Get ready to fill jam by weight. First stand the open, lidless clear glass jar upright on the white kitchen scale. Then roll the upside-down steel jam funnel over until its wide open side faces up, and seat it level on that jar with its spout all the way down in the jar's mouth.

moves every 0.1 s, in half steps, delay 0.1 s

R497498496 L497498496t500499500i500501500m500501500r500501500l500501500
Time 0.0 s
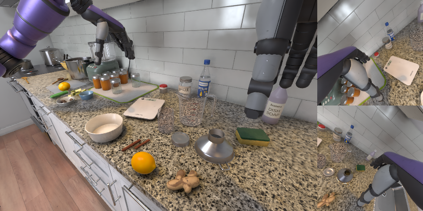C527 R556533318500600500570500572168t526482716i537682718m507683719r478684713l451681680e587500192 L441534445500600500430500428168t526519716i537317718m507317719r478316713l451319680e315527412

R498498498 L499498496t500491501i500509501m500509500r500509500l500506504
L503500493500498500500t500488501i500514501m500512500r500512500l500508504
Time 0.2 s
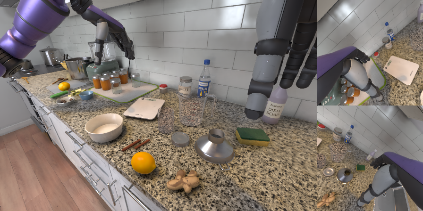C527 R556533318500600500570500571168t526481716i537682718m507683719r478684713l451681680e587500192 L441534445500600500430500428168t527517716i537319719m507317719r478317713l451321681e315527412

L516506480500494500500t500484501i500514500m500512500r500512500
L532514465500488500500t500487500i500512500m500512500r500512500
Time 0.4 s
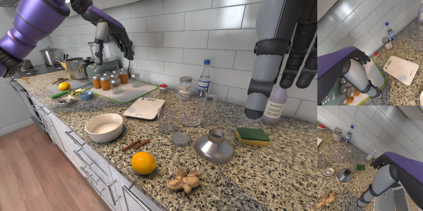C527 R556533318500600500570500572168t526482716i537682718m507683719r478684713l451681680e587500192 L442534444500600500431500427154t527508717i537330720m507327719r478326713l451326683e315527412

L548520447500482500500t500487500i500512500m500512500r500512500l500501501
L560526435502478502500t500487500i500513500m500512500r500512500l500502501
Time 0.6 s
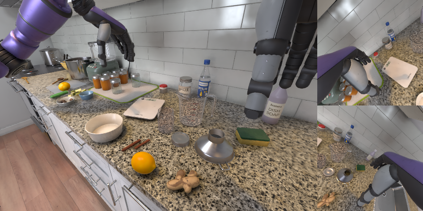C527 R556533318500600500570500571168t526482716i537682718m507683719r478684713l451681680e587500192 L446536440500600500436500423137t527499718i537337719m507334719r478334713l451328684e318527413

L567530427500478502500t500486500i500512500m500512500r500512500l500504502
L571532426500478502500t500488500i500512500m500512500r500512500l500507503e593482507
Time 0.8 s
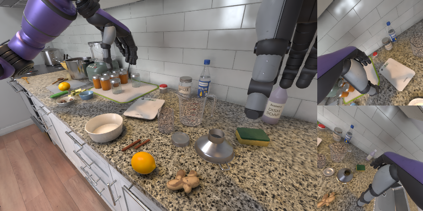C527 R556533318500600500570500571168t526481716i537682718m507683719r478684713l451681680e587500192 L453539433501600501443501418121t527491718i537346719m507342719r478341713l451329685e325528414

Re500508510 L571530426500478502500t500490500i500505500m500512500r500512500l500504502e584452501
Re500512510 L568528425498478500500t500498500i500505500m500510500r500505500l501505502e581434498
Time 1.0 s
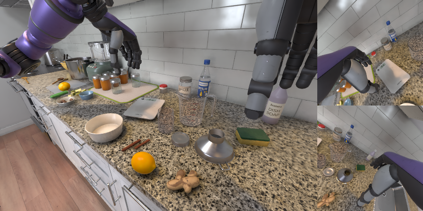C527 R556533318500600500570500571168t526482716i537682718m507683719r478684713l451681680e587500192 L461543425500600501452501412105t527483718i537353719m507350719r478349713l451333687e333526415

L568530425498478500500t500498500i500504500m500505500r500505500l501506502e580430492
L569528427500478498500t500499500i500502500m499500500r500504500l501511504e587428486
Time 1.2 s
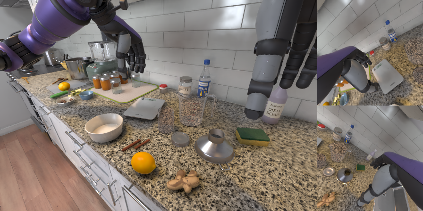C527 R556533318500600500570500571168t526481716i537682718m507683719r478684713l451681680e587500192 L468547417499600500461500408099t527481718i537355719m507356719r478353713l452336688e341518415

L567526427500478498500t500486500i500507500m500502500l500516503e592424479
L566526425498478498500t500498500i500502500m500501500l500512502e594418471
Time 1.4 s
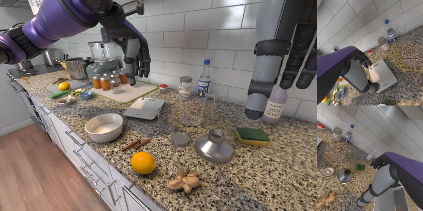C527 R556533318500600500570500571168t526482716i537682718m507683719r478684713l451681680e587500192 L476551410500600501470501405097t527480718i536357719m507356719r478356713l452342690e350509413

L564532426498478500500t500488499i500508499m500506499l500508500e602420461
L569530429500478498500t499506500i500498500m500501500e605420452
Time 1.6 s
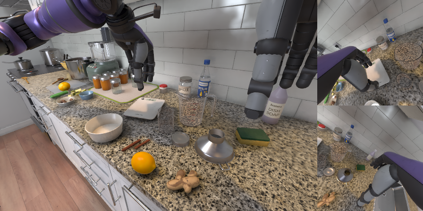C527 R556533318500600500570500571168t526481716i537682718m507683719r478684713l451681680e587499192 L483554402499600500479500402089t527474718i536360719m507358719r478357713l452352692e359499410

L567528429500478498500i500497500m500499500e607422443
L565530428500480498500e610442441
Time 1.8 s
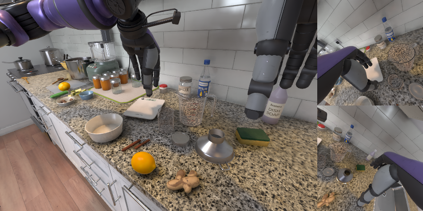C527 R556533318500600500570500571168t526482716i537682718m507683719r478684713l451681680e587500192 L491558394499600500489500401087t526473717i536361719m507360719r478357713l452354691e370489404

L558534435502482498500m500499500e604460442
L546542448502484498500e591490455
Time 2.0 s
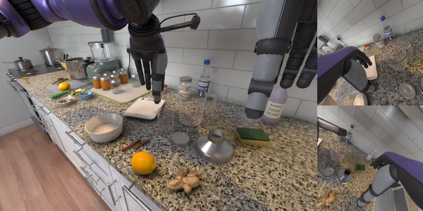C527 R556532318500600500570500571168t526481716i537682718m507683719r478684713l451681680e587499192 L498562387499600500498500400094t526478718i537358719m507358719r478357713l452354691e381480397

L532540465500490498500e567516476
L514534479
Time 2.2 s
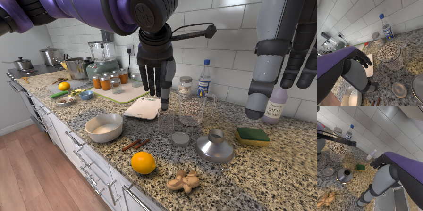C527 R556533318500600500570500571168t526481716i537682718m507683719r478684713l451681680e587500192 L503567382499600501504501400094t526478718i537358719m507358719r478357713l452354691e391477392

L502522491498500498500
L497510496
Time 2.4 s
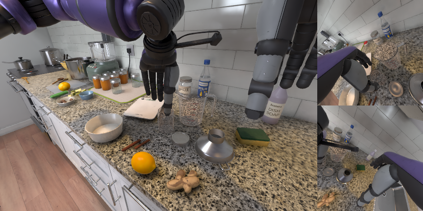C527 R556533318500600500570500572168t526481716i537682718m507683719r478684713l451681680e587500192 L505570380499600501505501400094t526478718i537358719m507358719r478357713l452354691e395478390

L497502496
L499500496500502498500
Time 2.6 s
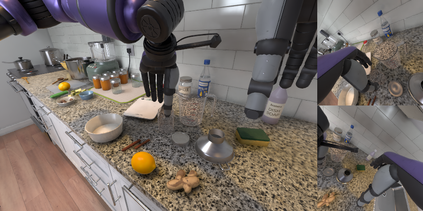C527 R556533318500600500570500572168t526481716i537682718m507683719r478684713l451681680e587500192 L505571380499600500505500400094t526478718i537358719m507358719r478357713l452354691e395479390

hold
L498498498
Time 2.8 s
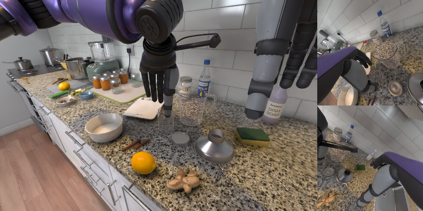C527 R556533318500600500570500572168t526481716i537682718m507683719r478684713l451681680e587500192 L505572380500600500505500400094t526478718i537358719m507358719r478357713l452354691e395479391

hold
hold
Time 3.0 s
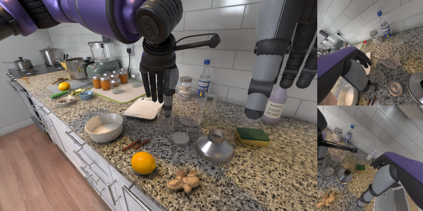C527 R556533318500600500570500572168t526481716i537682718m507683719r478684713l451681680e587500192 L505572380500600500505500400094t526478718i537358719m507358719r478357713l452354691e395479391

hold
L495496497
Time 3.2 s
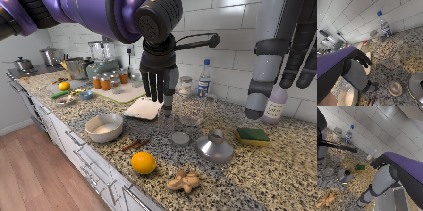C527 R556533318500600500570500572168t526481716i537682718m507683719r478684713l451681680e587500192 L505571380500600500505500400094t526478718i537358719m507358719r478357713l452354691e395479391

hold
hold
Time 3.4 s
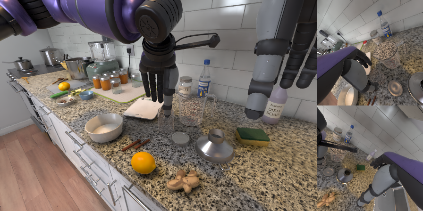C527 R556533318500600500570500572168t526481716i537682718m507683719r478684713l451681680e587500192 L504571380500600500505500400094t526478718i537358719m507358719r478357713l452354691e394479391

hold
L499504496
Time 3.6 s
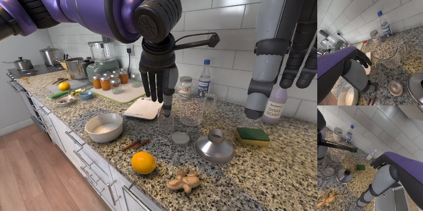C527 R556533318500600500570500572168t526481716i537682718m507683719r478684713l451681680e587500192 L504571380500600500505500400094t526478718i537358719m507358719r478357713l452354691e394479391

L500512498
L500530498
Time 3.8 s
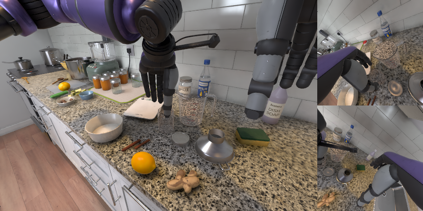C527 R556533318500600500570500572168t526481716i537682718m507683719r478684713l451681680e587500192 L505572380500600500505500400094t526478718i537358719m507358719r478357713l452354691e394479391

L500544498
L500552498e524538505
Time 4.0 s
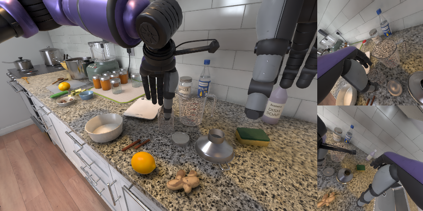C527 R556533318500600500570500572168t526481716i537682718m507683719r478684713l451681680e587500192 L505576380500600500505500400094t526478718i537358719m507358719r478357713l452354691e395481392

L499550496t500495500i500504500m500504500r500504500l499503500e520536506
L497532496t500488500i500512500m500512500r500512500l499510500e517530505
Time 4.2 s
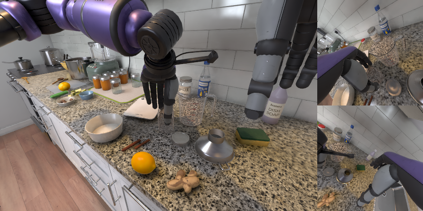C527 R556533318500600500570500571168t526481716i537682718m507683719r478684713l451681680e587500192 L505582380500600500505500400094t526478718i537358719m507358719r478357713l452354691e396484392

L498516498t500488500i500512500m500512500r500512500l500510500e513524503
L498504498t500489500i500512500m500512500r500512500l500510500e511518502
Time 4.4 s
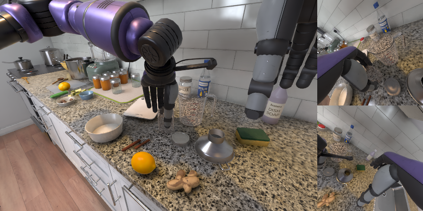C527 R556533318500600500570500572168t526481716i537682718m507683719r478684713l451681680e587500192 L505585380500600500505500400079t526471718i536366719m507366719r478365713l452361691e397486393

Lt500491500i500512500m500512500r500512500l500511500e512516500
Lt500491500i500511500m500512500r500512500l500511500
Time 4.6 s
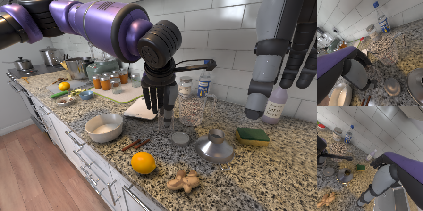C527 R556533318500600500570500571168t526481716i537682718m507683719r478684713l451681680e587500192 L505586380500600500505500400067t526465718i536372719m507373719r478372713l452366691e397486393

Lt501499499i500501500m500499500r500503500l500505500
Lt501490498i500502499m500497499
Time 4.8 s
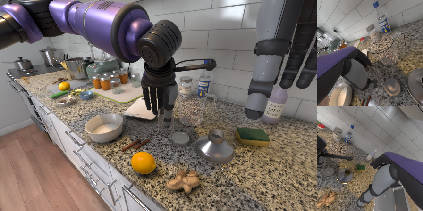C527 R556533318500600500570500572168t526481716i537682718m507683719r478684713l451681680e587500192 L505586380500600500505500400064t526467719i537375720m507378720r478380713l452374691e397486393

Lt502482496i500505498m500499498
Rt500504501i500496501m500496500r500496500l500497502 L499496496t501481497i500509498m500503499
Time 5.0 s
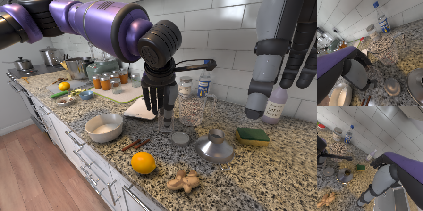C527 R556533318500600500570500572168t526481716i537682718m507683719r478684713l451681680e587500192 L505586380500600500505500400065t526464717i537373720m507374719r478378713l452374691e397486393

Rt500511501i500488501m500488500r500488500l500491505 L499482496t501482497i499513498m500507499r500502500l500502500
Rt500511501i500486501m500488500r500488500 L498466498l500503500
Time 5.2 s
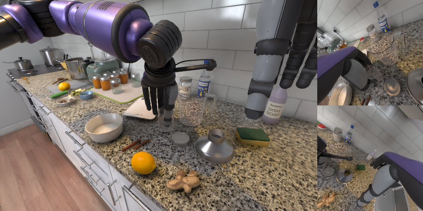C527 R556533318500600500570500572168t526484717i537679719m507681719r478681713l451679681e587500192 L505586380500600500505500400063t526462717i537372720m507374719r478377713l452374691e397486393

Rt500513500i500489500m500488500r500488500l501493504 L495444503
R496502501t500512500i500489500m500488500r500488500l501491504 L490434510r500501500e491484498
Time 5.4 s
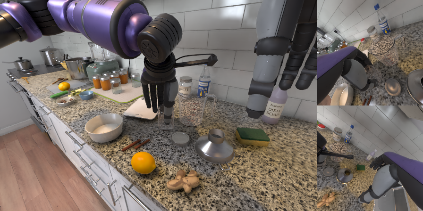C527 R556533318500600500570500571151t526493718i537668720m507671719r478672713l451672685e587500192 L505581380500600500505500400063t526463717i537373720m506375719r478379713l452376691e397485393

R492514512t500513500i500489500m500488500r500488500l501490504 L479450529e479490506
R489530525t500513500i500489500m500488500r500488500l500489504 L465478548e466508521
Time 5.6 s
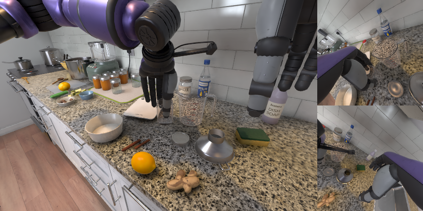C527 R556533319500600500570500571136t526501718i537662720m507664719r478664713l452666687e587500192 L504574382500600500505500400063t526463717i536373720m506375719r478380713l452377691e394481392

R486552544t500512500i500490500m500488500r500488500l500488503 L451498571498498500500e452522532
R481566559t500512500i500489500m500488500r500488500l499488501 L444500587e440526537
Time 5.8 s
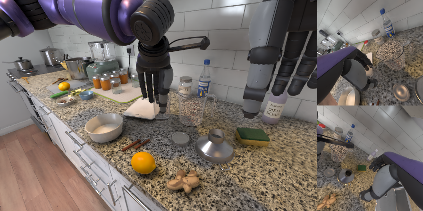C527 R555537322500600500570500571120t526509718i537655720m507656719r478657713l453655691e587501194 L499573388500600500505500400063t526463717i536373720m506375719r478380713l452377691e389480394

R478576564t500511500i500489500m500488500r500488500 L441500590500498500500e437524533
R478576564t500510500i500489500m500488500r500488500 L440496588e439520529
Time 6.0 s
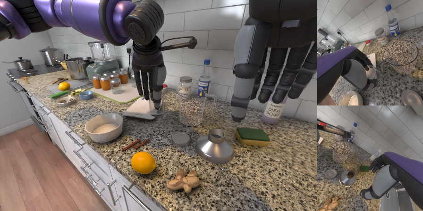C527 R553546329500600499570501572106t526516718i537648720m507648719r478649713l453646693e586504200 L493574398500600499505499400063t526463717i536373720m506375719r478380713l452377691e381482398

R479580566t500510500i500489500m500488500r500488500l499494499 L440496586502496500500e442522526
R480584563t500509500i500490500m500490500r500495500l500491499 L442500585e449524523
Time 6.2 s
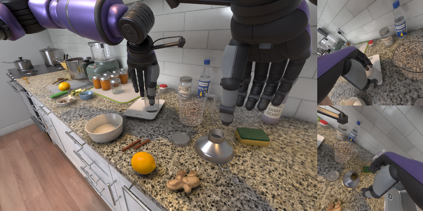C527 R551554336500600498570502572092t526523718i537641720m507641719r478641713l452645691e585507206 L487573408500600499505499400063t526463717i536373720m506375719r478380713l452377691e372483402

R481586555t500502500i500495500m500495500r500495500l500497500 L448508574e463526518
R484582544t500502500i500497500m500497500r500497500l500497500 L459512559e477528515
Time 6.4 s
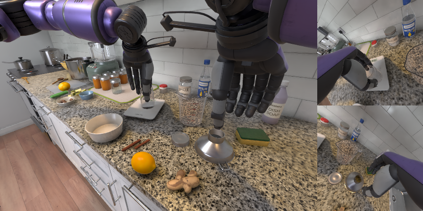C527 R549564343500600498570502572080t526528718i537634720m507634719r478637713l452638691e583511212 L481574418500600499506499400063t526463717i536373720m506375719r478380713l452377691e363484404

R491564526t500503500 L474512534e498522509
R494546511t500503500i500497500 L486512513
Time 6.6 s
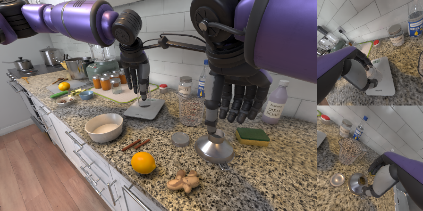C527 R548573348500600498570502572079t526528718i537633720m507633719r478634713l452638691e582516217 L477576424501600499506499400063t526463717i536373720m506375719r478380713l452377691e357487406

R496524501t500511499i500493499m500497499 L496508501
R497510496t500501500i500500499m499500500 L500502498502498502500
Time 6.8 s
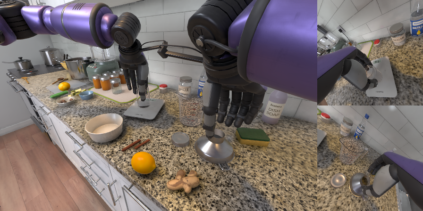C527 R547577349500600498570501572075t527531718i537632720m507632719r478634713l452637691e582519218 L476577425501600499506499400063t526463717i536373720m506375719r478380713l452377691e355488407

Ri500502500m500501500
hold
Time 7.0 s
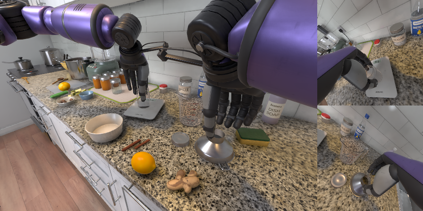C527 R547578349500600500570500572070t526535717i537630719m507631719r478634713l452637691e582520217 L476578425500600500507500400063t526463717i536373720m506375719r478380713l452377691e356488407

R498498498
hold
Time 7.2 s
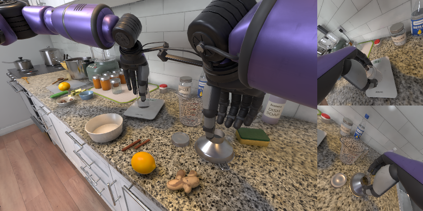C527 R547578349500600500570500572074t526532718i537632719m507633719r478634713l452637691e582520217 L476578425500600500507500400063t526463717i536373720m506375719r478380713l452377691e356488407

hold
hold
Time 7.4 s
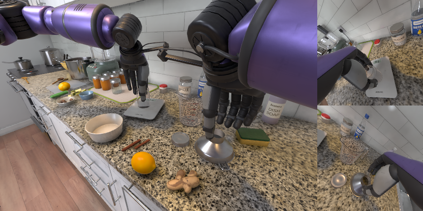C527 R547578349500600500570500572074t526532718i537632720m507633719r478634713l452637691e582520217 L476578425500600500507500400063t526463717i536373720m506375719r478380713l452377691e356488407

hold
R497496496
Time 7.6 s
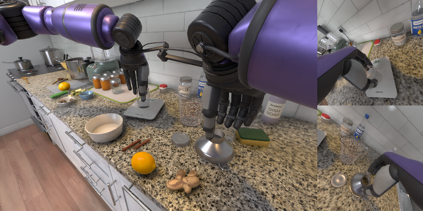C527 R547578349500600500570500572074t526532718i537632720m507633719r478634713l452637691e582520217 L476578425500600500507500400063t526463717i536373720m506375719r478380713l452377691e356488407

hold
R498496498
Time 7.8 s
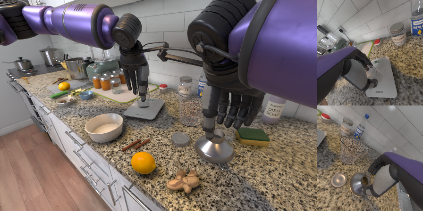C527 R547578349500600500570500572074t526532718i537632720m507633719r478634713l452637691e582520217 L476578425500600500507500400063t526463717i536373720m506375719r478380713l452377691e356488407

hold
hold
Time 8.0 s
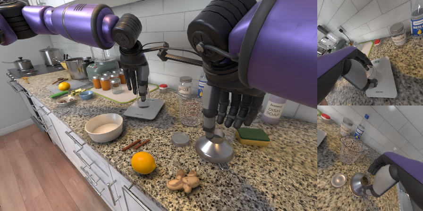C527 R547578349500600500570500572075t526532718i537632720m507633719r478634713l452637691e582520217 L476578425500600500507500400063t526463717i536373720m506375719r478380713l452377691e356488407

R498504498 L498500498t501480496i500514497m501507498
R498512498 L498504498i500515497
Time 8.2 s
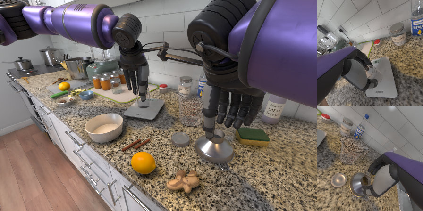C527 R547578349500600500570500572075t526532718i537632720m507633719r478634713l452637691e582520217 L476578425500600500507500400063t526463717i536373720m506375719r478380713l452377691e356488407

R498528498 L498508498
R500538500t500504500i500495500m500496500r500496500l500497500 L499512496t501479496
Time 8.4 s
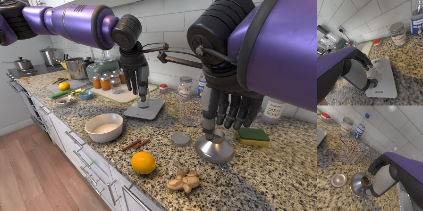C527 R547580349500600500570500572075t526532718i537632720m507633719r478634713l452637691e582521217 L476579425500600500507500400063t526463717i537373720m507375719r478380713l452377691e356488407

R500534498t500512500i500488500m500488500r500488500l500489500 L499510496
R498520498i500488500r500488500l500489500 L498504498t501484497i499511498m500505498
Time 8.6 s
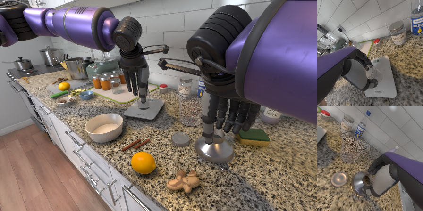C527 R548585349500600500570500572070t526534718i537630720m507630719r478632713l452635691e583523217 L476581425500600500507500400063t526463717i537373720m507375719r478380713l452377691e356489407

Rt500511500i500487500m500488500r500488500l500489500 Lt500495499i500504499m500502499
Rt500509500i500489500m500489500r500489500l500488500 Lt500501500i500499500m500499500r500499500l500499500
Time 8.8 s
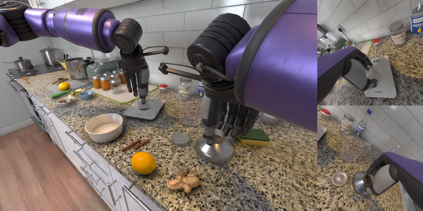C527 R548587349500600500570500572053t526542718i537621720m507621719r478622713l452626691e583524217 L476581425500600500507500400063t526463717i537373720m507375719r478380713l452377691e357489407

Rt500501499i500499499m500501500r500496500l500495500 Lt500502500i500498500m500498500r500497500l500497500
Rt501509497i500497498m500502499 Lt500503500i500497500m500496500r500496500l500496500
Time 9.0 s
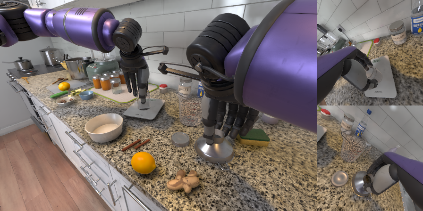C527 R547586349500600500570500572047t526543718i537617720m507616720r478615713l451619691e583524217 L476581425500600500507500400066t525465717i537372720m507374719r478379713l452376691e356489407

Rt502519495i500493497m500501498 Lt500504500i500496500m500496500r500495500l500495500
Ri500490498m500497499 Lt501511500i500489500m500488500r500483500l500484500
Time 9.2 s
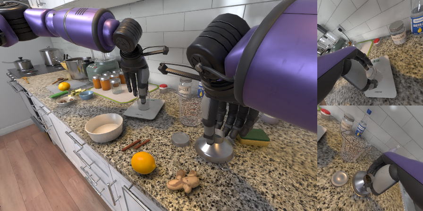C527 R547587349500600500570500572048t526545717i537619719m507619719r478616713l452619691e583524217 L476581425500600500507500400069t525466717i537370720m507372719r478376713l452373691e356489407

Rt502518496i499486497m500494498r500498500l500498500 Lt501509500i500491500
Rm500493499r500497500l500497500 Lt501506500m500493500l500488499
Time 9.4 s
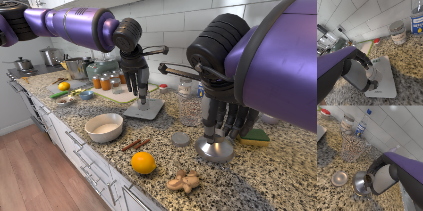C527 R547587349500600500570500572046t526547716i537619719m507620719r478617713l452620691e583524217 L476581425500600500507500400082t526472717i537364720m507365719r478367713l452364692e356489407

Rr500497500 Lt500501500
Rt502518496i499486497 Li499500500
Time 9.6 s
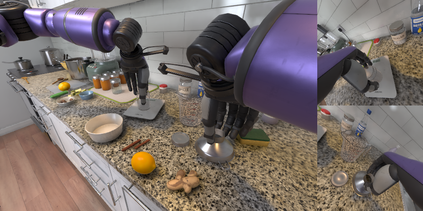C527 R547587349500600500570500572045t526547717i537619719m507618719r478614713l451617691e583524217 L476581425500600500507500400088t526475717i537361720m507361719r478361713l452357691e356489407

hold
hold
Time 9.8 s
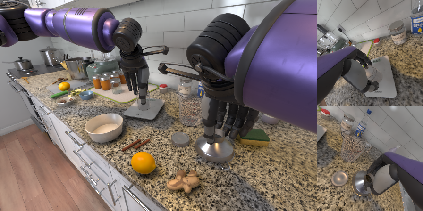C527 R547586349500600500570500572045t526547717i537618719m507618719r478613713l451617691e583524217 L476581425500600500507500400089t526475717i537361720m507361719r478360713l452356691e356489407

hold
R497488496
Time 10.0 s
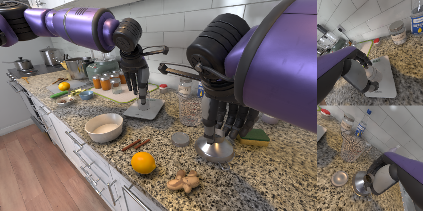C527 R547586349500600500570500572045t526547717i537618720m507618719r478613713l451617691e583524217 L476581425500600500507500400088t526475717i536361720m507361719r478360713l452356691e356489407

R497472496 Lt500504500i500496500m500496500r500495500l500496500
R498448498502500502500 L499488496t500512500i500488500m500487500r500487500l500488500
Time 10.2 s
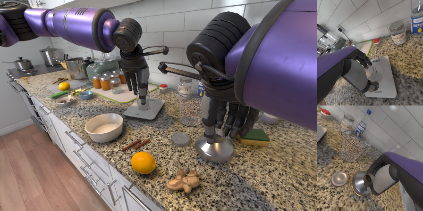C527 R547585349500600500570500571045t526547717i537618720m507618719r478613713l451617691e583524217 L476581425500600500507500400089t526475717i536361720m507361719r478360713l452356691e356489407

R498434498 L499474496t500520500i500480500m500480500r500480500l500482498
R497442496504502507500 L499444494500500498500t500525500i500477500m500475500r500477500l500480495e511486494
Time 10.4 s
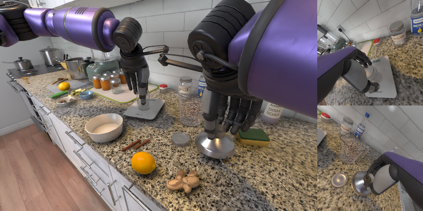C527 R547579349499600501570500571045t526547717i537618720m507618719r478613713l451617691e583522217 L476580425500600500507500400104t526483717i536353720m507353719r478351713l451347691e356489407

R493462497507502513500 L500420490497500495500t501521502i500475500m500474500r500475500l500481492e504478491
R493476493509504523500 L504414481492502489500t500518500i500486500r500482500l500486494e496480493
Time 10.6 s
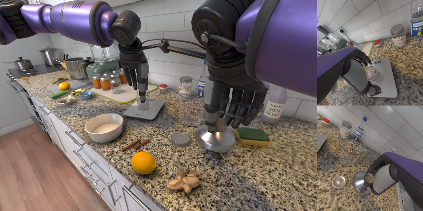C527 R547573349496600502571501571045t526547717i537618720m507618719r478613713l451617691e583519216 L476573425501600500507499400137t526499718i536336720m507336719r478336713l451334687e356487406

R493478493514506528500 L509426472487502486500t500510500i500492500e493492497
R493476493517508531500 L510448467486502482500t500505499i500497500
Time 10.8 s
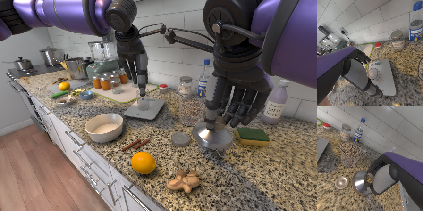C527 R545571349487599506571505570045t526547717i537618720m507618719r478613713l451617691e584520213 L477564422506600496506496400160t526510718i537326720m507324719r478323713l452326683e353483405

R490476492515508534500 L510468461484502481500
R490476492515508534500 L510478459483502479500
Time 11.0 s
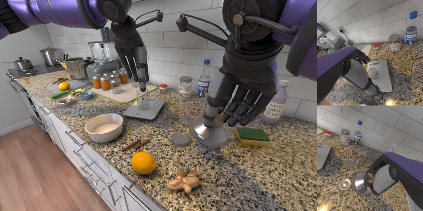C527 R544569349476596513573509568045t526547717i537618720m507618719r478613713l451617691e586524208 L479559418512599491505490401165t526514718i537322720m507323719r478322713l451323682e349483405

R488476492517508533500 L512480459481502477500
R488478492517508531500 L512480459481502477500
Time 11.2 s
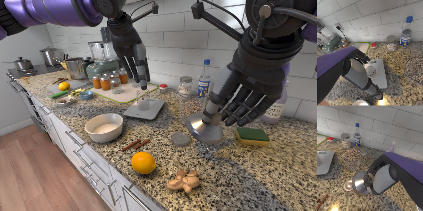C527 R542566349464591519573514567045t526547717i537618720m507618719r478613713l451617691e588528203 L481556413520597485504484401165t526514718i537322720m507323719r478322713l451323682e345484406

R490478492515508532500 L510480459481504477500
R488478492515508534500 L510480461481504477500
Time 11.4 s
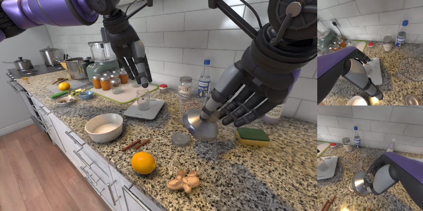C527 R540563348455585526573519566045t526547717i537618720m507618719r478613713l451617691e590532198 L483554409528593479501477403165t526514718i537322720m507323719r478322713l451323682e341487407

R486480493515508534500 L512482459481502477500e482528510
R486482493515508534500 L514480458481502477500
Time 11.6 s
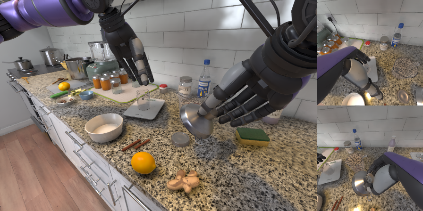C527 R538560348445577532572524565045t526547717i537618720m507618719r478613713l451617691e591537193 L485552404536589472498471404165t526514718i537322720m507323719r478322713l451323682e337489408

R488480492517508533500 L512478459481502477500
R486480493517508533500 L510482461481502477500
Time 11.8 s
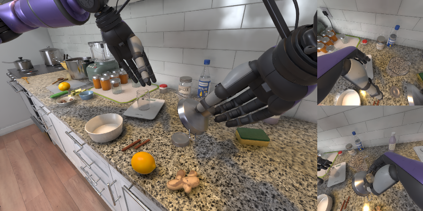C527 R537557348437567539571530564045t526547717i537618720m507618719r478613713l451617691e591541188 L487549399543584466494465406165t526514718i537322720m507323719r478322713l451323682e333491408

R484482493515506534500 L512484459481504477500
R484484493515506534500 L514482458481504477500
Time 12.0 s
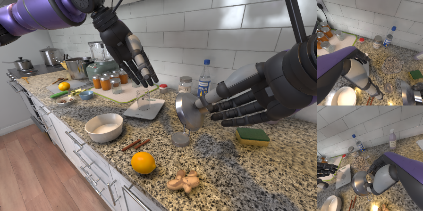C527 R535555348431557545569534564045t526547717i537618720m507618719r478613713l451617691e592547183 L489547395549578461490460409165t526514718i537322720m507323719r478322713l451323682e329494409

R486482493515508534500 L514480458481502477500
R484482493515508534500 L512482457481502477500e489532506
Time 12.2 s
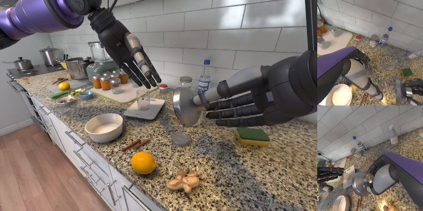C527 R533552348425545549566539564045t526547717i537618720m507618719r478613713l451617691e591552179 L491544390555570455486455412165t526514718i537322720m507323719r478322713l451323682e326498410

R482484493517508531500 L512484457481504477500e489532506
R480484494517508531500 L514486458481504477500e493536507
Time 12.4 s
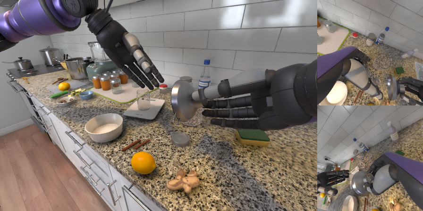C527 R531549347422532554563543565045t526547717i537618720m507618719r478613713l451617691e591557175 L493542385560562450481451415165t526514718i537322720m507323719r478322713l451323682e323500410

R481484496515506534500 L514484458481502477500e495534507
R481484496515506534500 L514484456481502477500
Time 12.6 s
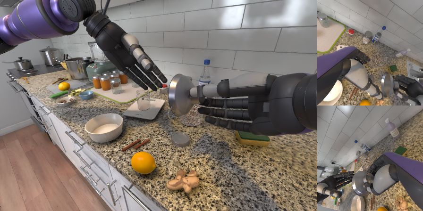C527 R529547347421519558560546566045t526547717i537618720m507618719r478613713l451617691e590562171 L496540380564554445476447419165t526514718i537322720m507323719r478322713l451323682e320503410

R480484494517508533500 L514484458483502477500
R478486494515508532500 L514486458483502477500
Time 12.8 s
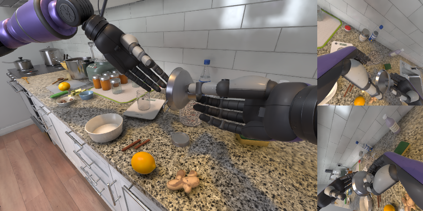C527 R527544347421506561555549567045t526547717i537618720m507618719r478613713l451617691e588568168 L498537376568544442470444423165t526514718i537322720m507323719r478322713l451323682e317506410

R479486496515506532500 L514484458481502477500
R481486498514506528500 L511488463484502483500
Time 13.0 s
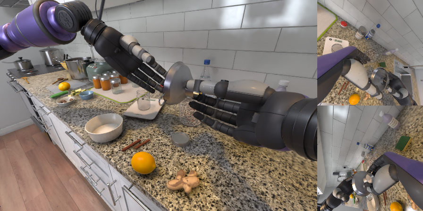C527 R526541347423493563551552568045t526547717i537618720m507618719r478613713l451617691e586574166 L500535371571535439465442426165t526514718i537322720m507323719r478322713l451323682e316510411

R483490497511504522500t501518496m501494497 L509490472487502486500
R487492497507502513500 L506492480492500489500
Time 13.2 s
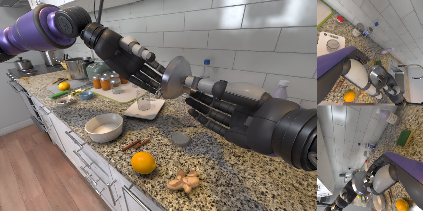C527 R524540347426482565548553570045t526547717i537618720m507618719r478613713l451617691e584579165 L501533367572527437461441430165t526514718i537322720m507323719r478322713l451323682e315512411

R491496498501500506500 L502496489
R494496499501500504500
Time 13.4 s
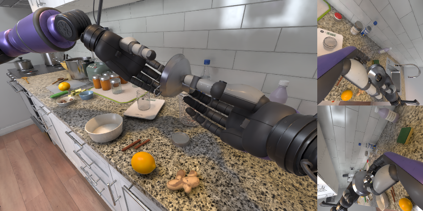C527 R524539347427478565546554570045t526546717i537618720m507618718r478613713l451617691e583583164 L502532366573523436459440431165t526514718i537322720m507323719r478322713l451323682e315514411

hold
hold
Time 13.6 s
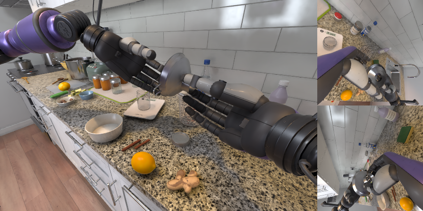C527 R523539347427477565545555570045t526546717i537618720m507618718r478613713l451617691e582584164 L502532366574523436459440431165t526514718i537322720m507323719r478322713l451323682e314514411

hold
hold
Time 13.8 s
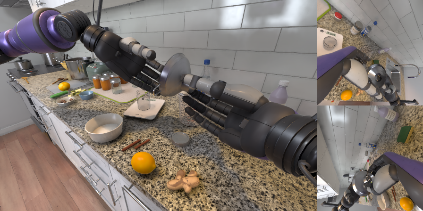C527 R523539347427477565545555571045t526546717i537618720m507618718r478613713l451617691e582584165 L502532366573523436459440431165t526514718i537322720m507323719r478322713l451323682e315514411

hold
hold
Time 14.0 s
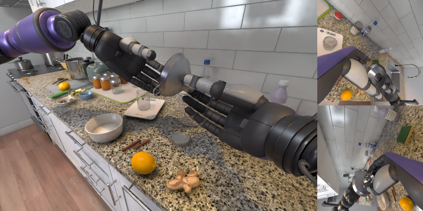C527 R523539347427477565545555571045t526546717i537618720m507618718r478613713l451617691e582584165 L502532366573523436459440431165t526514718i537322720m507323719r478322713l451323682e315514411

R495498497
hold
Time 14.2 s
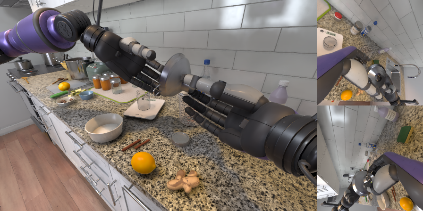C527 R523539347427477565545555570045t526546717i537618720m507618718r478613713l451617691e582584164 L502532366573523436459440431165t526514718i537322720m507323719r478322713l451323682e315514411

L497498496
Rt503518496
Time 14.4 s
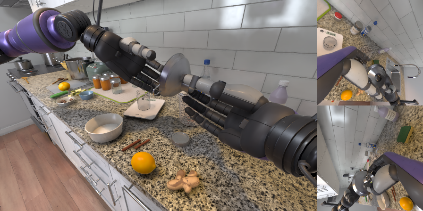C527 R523539347427477565545555570045t526546717i537618720m507618718r478613713l451617691e582584164 L502532366573523436459440431165t526514718i537322720m507323719r478322713l451323682e315514411

hold
L499498496500500498500
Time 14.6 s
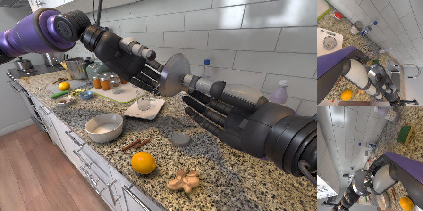C527 R523539347427477565545555570045t526546717i537618720m507618718r478613713l451617691e582584164 L502532366573523436459440431165t526514718i537322720m507323719r478322713l451323682e315514411

R498498498 L503500493
L509502486498500498500
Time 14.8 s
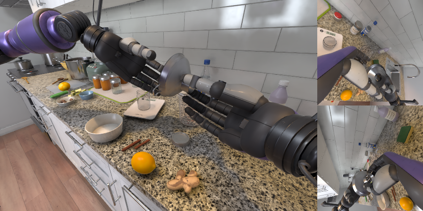C527 R523539347427477565545555570045t526546717i537618720m507618718r478613713l451617691e582584164 L502532365574522436458440431165t526514718i537322720m507323719r478322713l451323682e314514411

L521504475e545500509
L528506468e553496510
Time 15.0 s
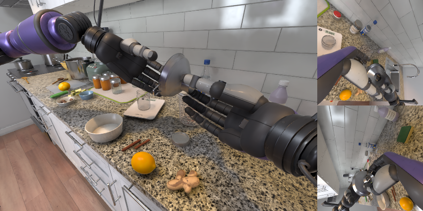C527 R523539347427477565545555570045t526546717i537618720m507618718r478613713l451617691e582584164 L504533364574521436458440432165t526514718i537322720m507323719r478322713l451323682e316515411

L530506465e557494509
L523508473t500493500i500505500m500508500r500507500l500502501
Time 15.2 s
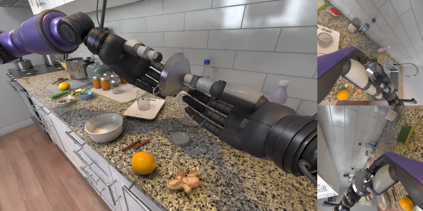C527 R523539347427477565545555570045t526546717i537618720m507618718r478613713l451617691e582584164 L507534360573521435458440432165t526514718i537322720m507323719r478322713l451323682e320514412

L512502481t500489500i500509500m500512500r500511500l500505503
L502502489t500489500i500509499m500512500r500511500
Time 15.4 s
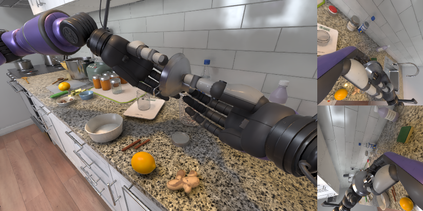C527 R523539347427477565545554571045t526546717i537618720m507618718r478613713l451617691e582584164 L510534358574521436458440432156t527509718i536327721m507327719r478326713l451324682e323513413

Lt500490499i500508499m500512500r500511500
Lt500489500i500510500m500512500r500511500l500508504
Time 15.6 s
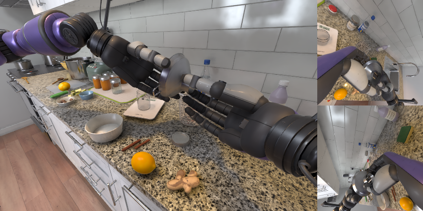C527 R523539347427477565545555570045t526546717i537618720m507618718r478613713l451617691e582584164 L510535357574521436458440432142t527502718i536333720m507335719r478333713l451328685e325513413

Lt500489500i500511500m500511500r500511500l500509504
Lt500495500i500511500m500499500r500504500l500508504
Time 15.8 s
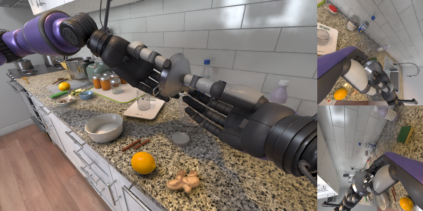C527 R523539347427477565545554571046t526546717i537618720m507618718r478613713l451617691e582584164 L510535358574521436458440432129t527495718i536339720m507342719r478341713l451332687e325513413

Li500499500m500501500r500502500l501508503
R498500498 Lt500489501i500501501m500503500
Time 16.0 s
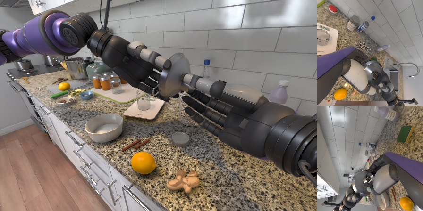C527 R523538347427477564545554571045t526546717i537618720m507618718r478613713l451617691e582584164 L510535358574521436458440432127t526494718i537342719m507342719r478344713l451337689e325513413

Rt501509498i500493498m500497499 Lt501481501i500506501m500506500
Rt500499500i500499500m500499500 Lt501480501i500511501l499499500
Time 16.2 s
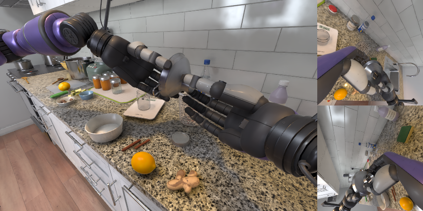C527 R523539347427477565545555571046t526546717i537618720m507618718r478613713l451617691e582584164 L510535357574521436458440432126t527492718i537339720m507341719r478344713l453343691e325513413

Rt500498500i500501500m500501500r500502500l500502500 Li500512501m501508500r500501500l499499500
Rt500498500i500503500m500503500r500503500l500503500 Lt500482500
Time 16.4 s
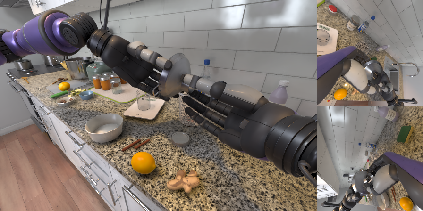C527 R523539347427477565545555571048t526545717i537619720m507618718r478613713l451617691e582584164 L510535357574521436458440432124t527490718i537340720m507341719r478344713l452342691e325513413

Rt500497500i500504500m500504500r500505500l500505500
Rt500493500i500508500m500508500r500511500l500511500
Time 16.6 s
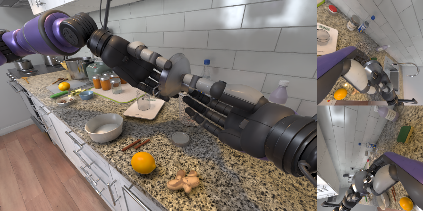C527 R523539347427477565545555571051t526544717i537620720m507620718r478616713l451619691e582584164 L510535357574521436458440432124t526491718i537340720m507341720r478345713l452344691e325513413

Rm500506501r500512500l500512500
Ri500504500
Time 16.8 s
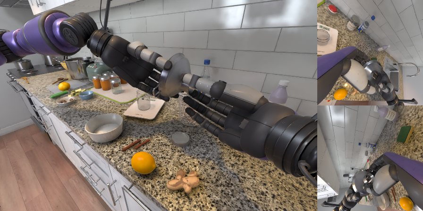C527 R523539347427477565545555570060t526539717i537625720m507625718r478622713l451626691e582584164 L510535357574521436458440432124t526490718i537340720m507341720r478345713l452344691e325513413

Rt500498501
hold
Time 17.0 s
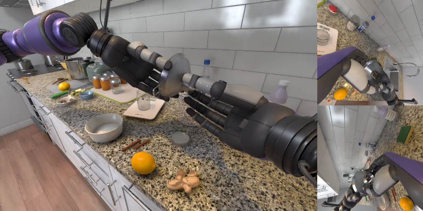C527 R523539347427477565545555570064t526537717i537627720m507627719r478628713l451631691e582584164 L510535357574521436458440432124t526490718i537340720m507341720r478345713l452344691e325513413

R499500496t500492501i500507500m500508500r500508500l500508500
R503500493t500484500i500516500m500516500r500516500l500516500
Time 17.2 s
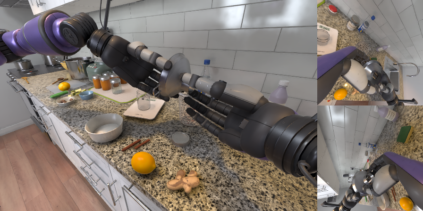C527 R523539347427477565545555571065t526536718i537628720m507627719r478629713l451632691e582584164 L510535357574521436458440432124t526490718i537340720m507341720r478345713l452344691e325513413

R513502485t500484500i500516500m500517500r500516500l501512500 L496498503502500502500t502482500m500508499
R525506472500500498500l501509499 L492498512505500505500
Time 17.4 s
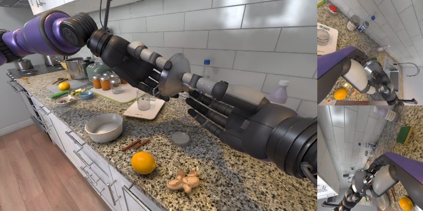C527 R524539346427477565545555570087t526526718i537639720m507639719r478640713l451644692e582584164 L510535358574521436458440432124t526490718i537340720m507341720r478345713l452344691e325513413

R533510463497500496500 L485498526510500510500
R539508459494498493500l500503500 L475498540516500517500
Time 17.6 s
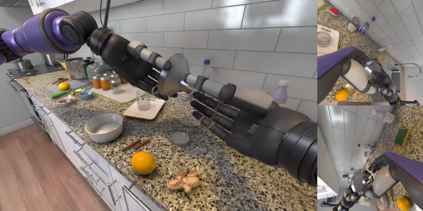C527 R528540343428478565546555570099t526520718i537644720m507645719r478645713l452647691e583583160 L509535360573525437460440430124t527491718i537340720m507341719r478345713l452344691e324512413

R541506459489498488500 L470498553521502522500
R541504461484498481500 L468500562524502526500e520466496
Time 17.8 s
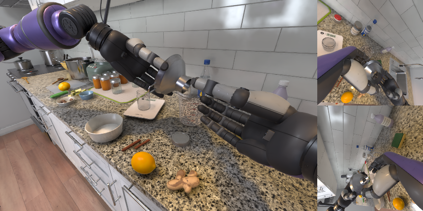C527 R532542338427481566547555569100t526519718i537644720m507645719r478646713l452649691e583579154 L506536365571534439464442426124t527491718i537340720m507341719r478345713l452344691e323510412

R532500467481498477500 L468502564526502527500e524466497
R522494477481498475500 L468500562526502527500e532468498
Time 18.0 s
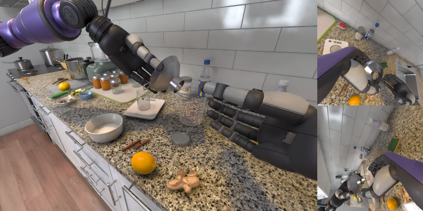C527 R537543334426491566551556565100t526519718i537645720m507645719r478646713l452649691e585574149 L502537373567547442469446422124t527490718i537340720m507341719r478345713l452344691e323506411

R510492488481498475500 L468502562526502527500e536466497
R501490496480498473500 L468504564526502525500
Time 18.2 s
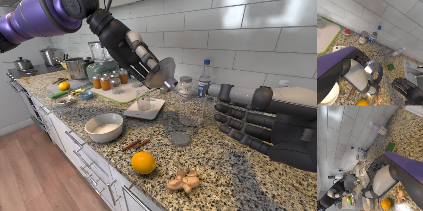C527 R539544332425503566556556561100t526519718i537645720m507645719r478646713l452649691e587568148 L498538380561558446474450417124t527491718i537340720m507341719r478345713l452344691e324502410

R498488500481498475500 L468504564526502525500
R496488503481500477500 L468504564526500527500
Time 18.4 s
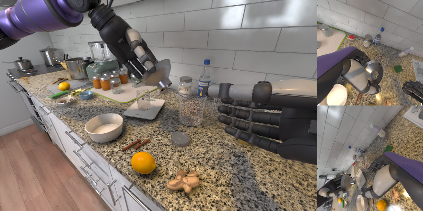C527 R540544332426515565561555557100t526519718i537645720m507645719r478646713l452649691e589562150 L495539388554569451478456413124t527490718i537340720m507341719r478345713l452344691e325498410

R494490501483500479500 L468504564526500527500e548466494
R496490501489498484500 L470504561528502527500
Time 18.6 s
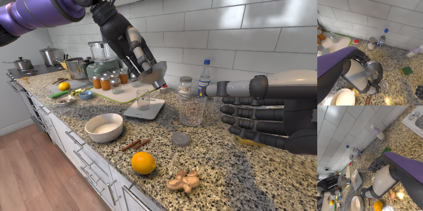C527 R540544332428525564566554552100t526519718i537645720m507645719r478646713l452649691e590557155 L490541395546578458482462409124t527490718i537340720m507341719r478345713l452344691e328495409

R496492499492498491500 L470506561528500527500
L472510561528500527500
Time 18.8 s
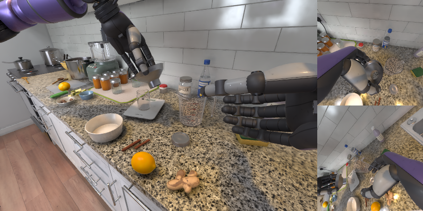C527 R540543332429531563568553550100t526519718i537645720m507645719r478646713l452649691e591554158 L487542403538586465484469406124t527490718i537340720m507341719r478345713l452344691e330491408

R496498501500500498500 L472516561526500527500e554474493
L471518559526500527500
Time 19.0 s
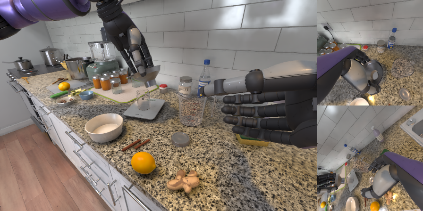C527 R539544332429533562569553550100t526519718i537645720m507645719r478646713l452649691e592552160 L483544410529592473486477404124t527490718i537340720m507341719r478345713l452344691e333488407

L474522552528500527500
L480526541528500527500
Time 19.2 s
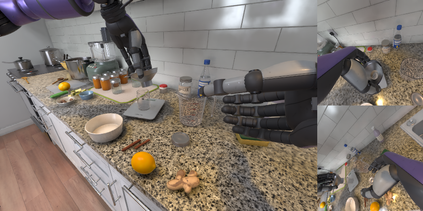C527 R539544332429533562569553550100t526519718i537645720m507645719r478646713l452649691e592552160 L479546418519597482488484402124t527490718i537340720m507341719r478345713l452344691e336485406

R499498496 L487522527525500523500
L496516511520502520500
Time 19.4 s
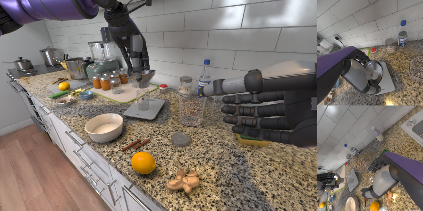C527 R539544332429533562569553550100t526519718i537645720m507645719r478646713l452649691e592552160 L477550423509599491489492401124t527490718i537340720m507341719r478345713l452344691e340483406

L498510500515500515500
L500504498510500508500
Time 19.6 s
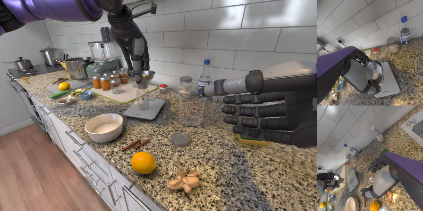C527 R539544332429533562569553550100t526519718i537645720m507645719r478646713l452649691e592552160 L476551424502600497489497401124t527491718i537340720m507341719r478345713l452344691e345481405

L500502498
hold
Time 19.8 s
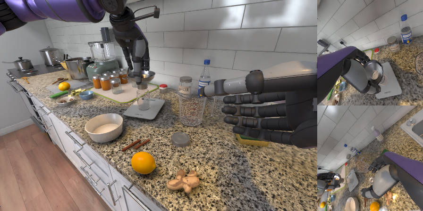C527 R540544332429533562569553550100t526519718i537645720m507645719r478646713l452649691e592552160 L476552424500600500489500401124t527490718i537340720m507341719r478345713l452344691e348480404

L497498496500500500500
hold
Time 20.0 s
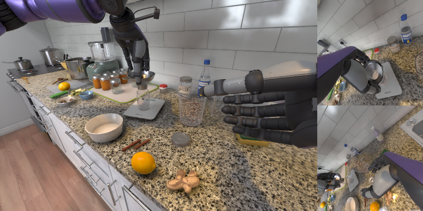C527 R539544332429533562569553550100t526519718i537645720m507645719r478646713l452649691e592552160 L476552424500600500489500401124t527491718i537340720m507341719r478345713l452344691e348480404

hold
L498498498
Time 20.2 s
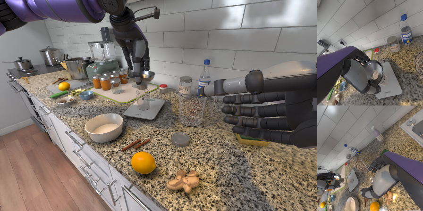C527 R539544332429533562569553550100t526519718i537645720m507645719r478646713l452649691e592552160 L476552424500600500489500401124t527491718i537340720m507341719r478345713l452344691e348480404

hold
hold
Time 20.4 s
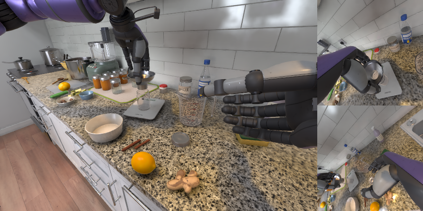C527 R539544332429533562569553550100t526519718i537645720m507645719r478646713l452649691e592552160 L476552424500600500489500401124t527491718i537340720m507341719r478345713l452344691e348480404

L498498498498500500500
L498498498498500498500
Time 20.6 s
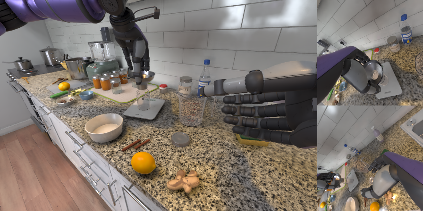C527 R539544332429533562569553550100t526519718i537645720m507645719r478646713l452649691e592552160 L476552424500600500489500401124t527491718i537340720m507341719r478345713l452344691e348480404

L498500498498500498500
L497506496
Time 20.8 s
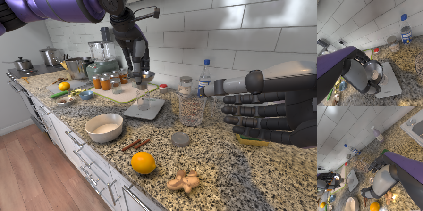C527 R539544332429533562569553550100t526519718i537645720m507645719r478646713l452649691e592552160 L476552424500600499489499401124t527491718i537340720m507341719r478345713l452344691e348480404

L499514496e521512504
L500520498e523512503
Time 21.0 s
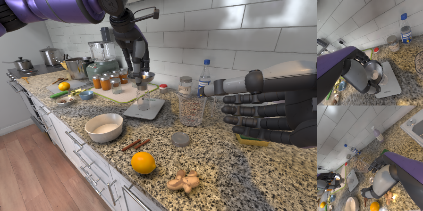C527 R539544332429533562569553550100t526519718i537645720m507645719r478646713l452649691e592552160 L476553424500600498489499401124t527491718i537340720m507341719r478345713l452344691e347481405

L498524498e522516506
L497526496e522520508
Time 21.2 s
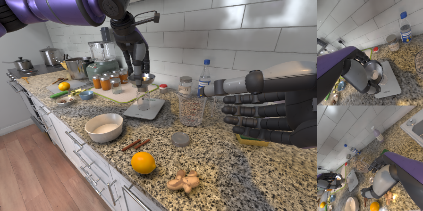C527 R539544332429533562569553550100t526519718i537645720m507645719r478646713l452649691e592552160 L476556424500600499489499401124t527490718i537340720m507341719r478345713l452344691e348481405

L497526496t500482500i498511501m501508500e522520508
L498524498e522518506
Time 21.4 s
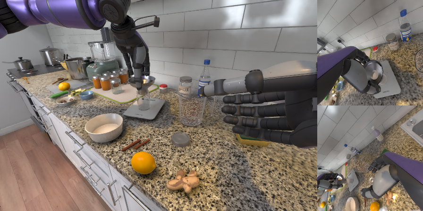C527 R539544332429533562569553550100t526519718i537645720m507645719r478646713l452649691e592552160 L476559424500600499489499401124t527491718i537340720m507341719r478345713l452344691e348482405

L498518498
L498510498
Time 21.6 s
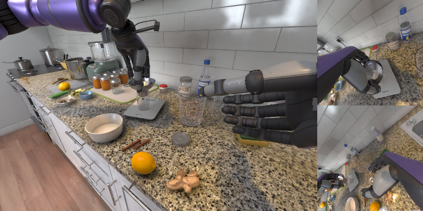C527 R539544332429533562569553550100t526519718i537645720m507645719r478646713l452649691e592552160 L476562424500600499489499401124t527490718i536340720m507341719r478345713l452344691e348483406

L500502498
L499498496
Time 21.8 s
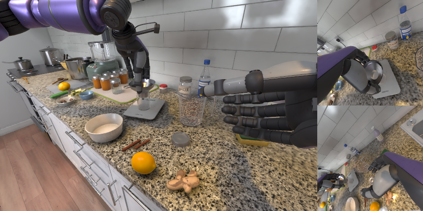C527 R539544332429533562569553550100t526519718i537645720m507645719r478646713l452649691e592552160 L476563424500600499489499401124t527491718i536340720m507341719r478345713l452344691e348484406

hold
hold
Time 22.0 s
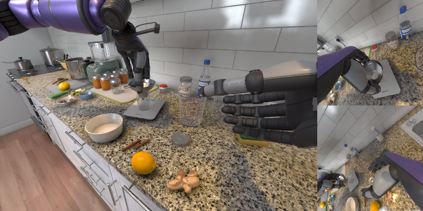C527 R539544332429533562569553550100t526519718i537645720m507645719r478646713l452649691e592552160 L476563424500600499489499401124t527490718i536340720m507341719r478345713l452344691e348484406

hold
Lt500491500i500506500m500504500l500499500
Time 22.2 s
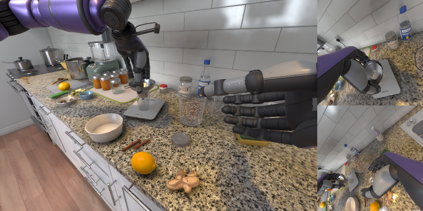C527 R539544332429533562569553550100t526519718i537645720m507645719r478646713l452649691e592552160 L476563424500600499489499401124t527490718i536340720m507341719r478345713l452344691e348484406

Lt499500500i500501500m500501500l500499500
Lt500501500i500498500m500498500r500498500l500499500
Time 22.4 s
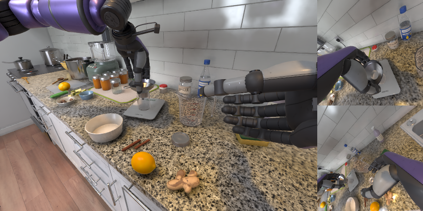C527 R539544332429533562569553550100t526519718i537645720m507645719r478646713l452649691e592552160 L476563424500600499489499401125t527491718i536340720m507341719r478345713l452344691e348484406

Lt500502500i500497500m500497500r500497500l500498499
Lt500503500i500496500m500496500r500495500l500496499
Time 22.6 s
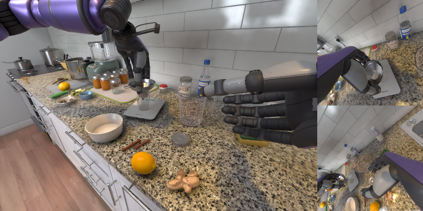C527 R539544332429533562569553550100t526519718i537645720m507645719r478646713l452649691e592552160 L476563424500600499489499401128t527493718i537338720m507340720r478344713l452344691e348484406

Lt500508500i500494500m500494500r500490500l500490496
Lt500509500i500494500r500491500l500491496
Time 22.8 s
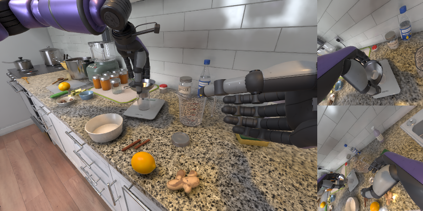C527 R539544332429533562569553550100t526519718i537645720m507645719r478646713l452649691e592552160 L476563424500600499489499401132t527495718i537336720m507338720r478341713l452340690e348484406

Lt500506500i500498500l499493497
Lt499502500i500502500
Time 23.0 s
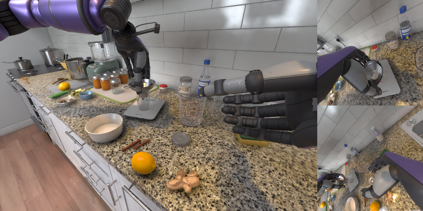C527 R539544332429533562569553550100t526519718i537645720m507645719r478646713l452649691e592552160 L476563424500600499489499401143t527501718i537331720m507334720r478334713l453338689e348484406

hold
L498496498t500510500i500492500m500490500r500490500l499489495
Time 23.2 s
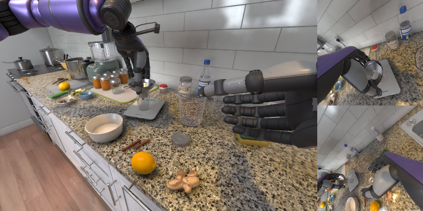C527 R539544332429533562569553550100t526519718i537645720m507645719r478646713l452649691e592552160 L476563424500600499489499401143t527502718i537333720m507334720r478334713l452336688e348484406

L498492498t500512500i500489500m500489500r500488500
L498476498l499489495
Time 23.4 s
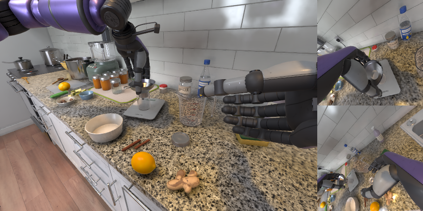C527 R539544332429533562569553550100t526519718i537645720m507645719r478646713l452649691e592552160 L476563424500600499489499401155t526508718i537328720m507328720r478328713l452332687e348484406

L497456496l499493496
L497440495
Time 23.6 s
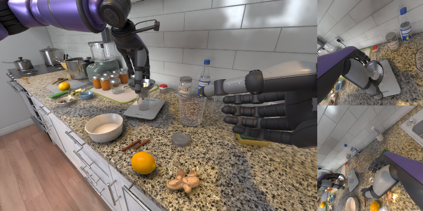C527 R539544332429533562569553550100t526519718i537645720m507645719r478646713l452649691e592552160 L476560424501600499489499401165t526514718i537323720m507323720r478322713l452327684e348484406

L496430493e522478489
L496434480e524474487
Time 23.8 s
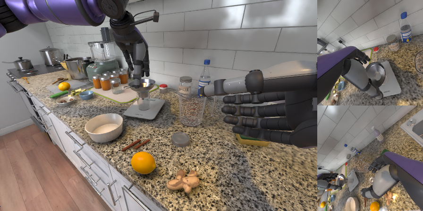C527 R539544332429533562569553550100t526519718i537645720m507645719r478646713l452649691e592552160 L476553424501600499489499401165t527514717i537323720m507323720r478322713l452329685e347482405

L494446462
L493466446
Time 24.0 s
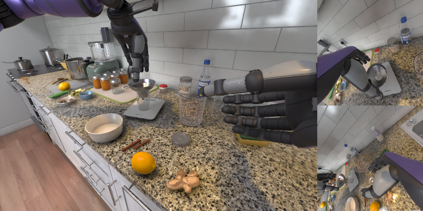C527 R539544332429533562569553550100t526519718i537645720m507645719r478646713l452649691e592552160 L475546421501600498489498401165t526514717i537323720m507323719r478322713l453329685e347478403

L492484440
L494498448
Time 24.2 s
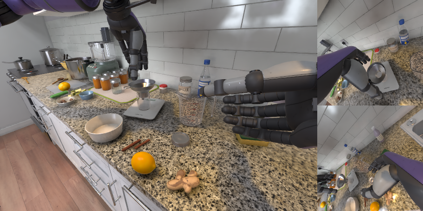C527 R539544332429533562569553550100t526519718i537645720m507645719r478646713l452649691e592552160 L475543415501600499489499401165t526514717i537323720m507323719r478322713l453329685e347475402

L495500466
L497500484
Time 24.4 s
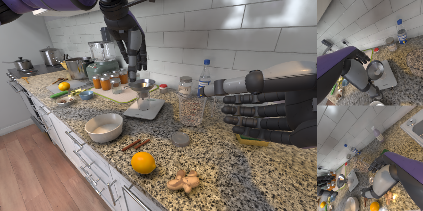C527 R539544332429533562569553550100t526519718i537645720m507645719r478646713l452649691e592552160 L474543410501600500489500401165t526514717i537323720m507323720r478322713l453329685e348474401

hold
hold
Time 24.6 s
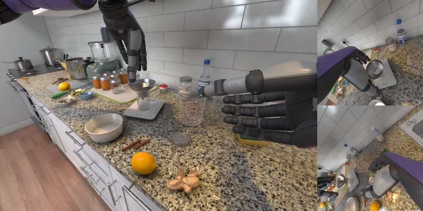C527 R539544332429533562569553550100t526519718i537645720m507645719r478646713l452649691e592552160 L474543409501600500489500401165t526514717i537323720m507323720r478322713l453329685e348474401

hold
hold
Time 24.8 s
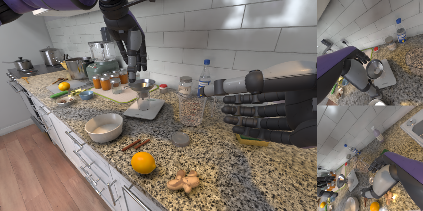C527 R539544332429533562569553550100t526519718i537645720m507645719r478646713l452649691e592552160 L474543409500600499489499401165t526514717i537323720m507323720r478322713l453329685e348474401

hold
hold
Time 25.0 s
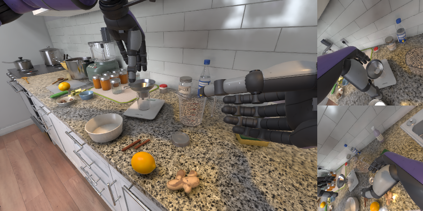C527 R539544332429533562569553550100t526519718i537645720m507645719r478646713l452649691e592552160 L474543409500600499489499401165t526514717i537323720m507323720r478322713l453329685e348474401

hold
hold
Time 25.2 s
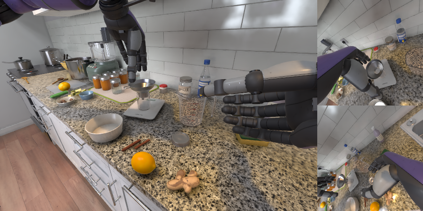C527 R539544332429533562569553550100t526519718i537645720m507645719r478646713l452649691e592552160 L474543409500600499489499401165t526514717i537323720m507323720r478322713l453329685e348474401

hold
hold
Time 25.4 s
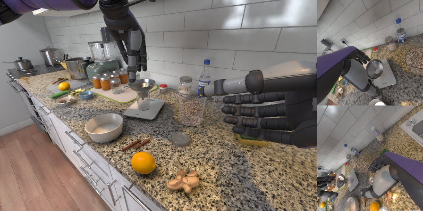C527 R539544332429533562569553550100t526519718i537645720m507645719r478646713l452649691e592552160 L474543409500600499489499401165t526514717i537323720m507323720r478322713l453329685e348474401

hold
hold
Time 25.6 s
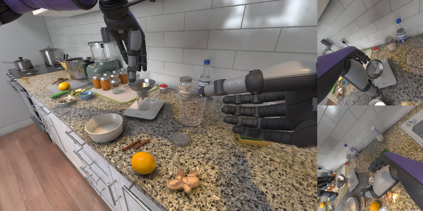C527 R539544332429533562569553550100t526519718i537645720m507645719r478646713l452649691e592552160 L474543409500600499489499401165t526514717i537323720m507323720r478322713l453329685e348474401

hold
hold
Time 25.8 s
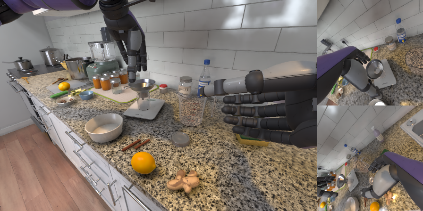C527 R539544332429533562569553550100t526519718i537645720m507645719r478646713l452649691e592552160 L474543409500600499489499401165t526514717i537323720m507323720r478322713l453329685e348474401

done
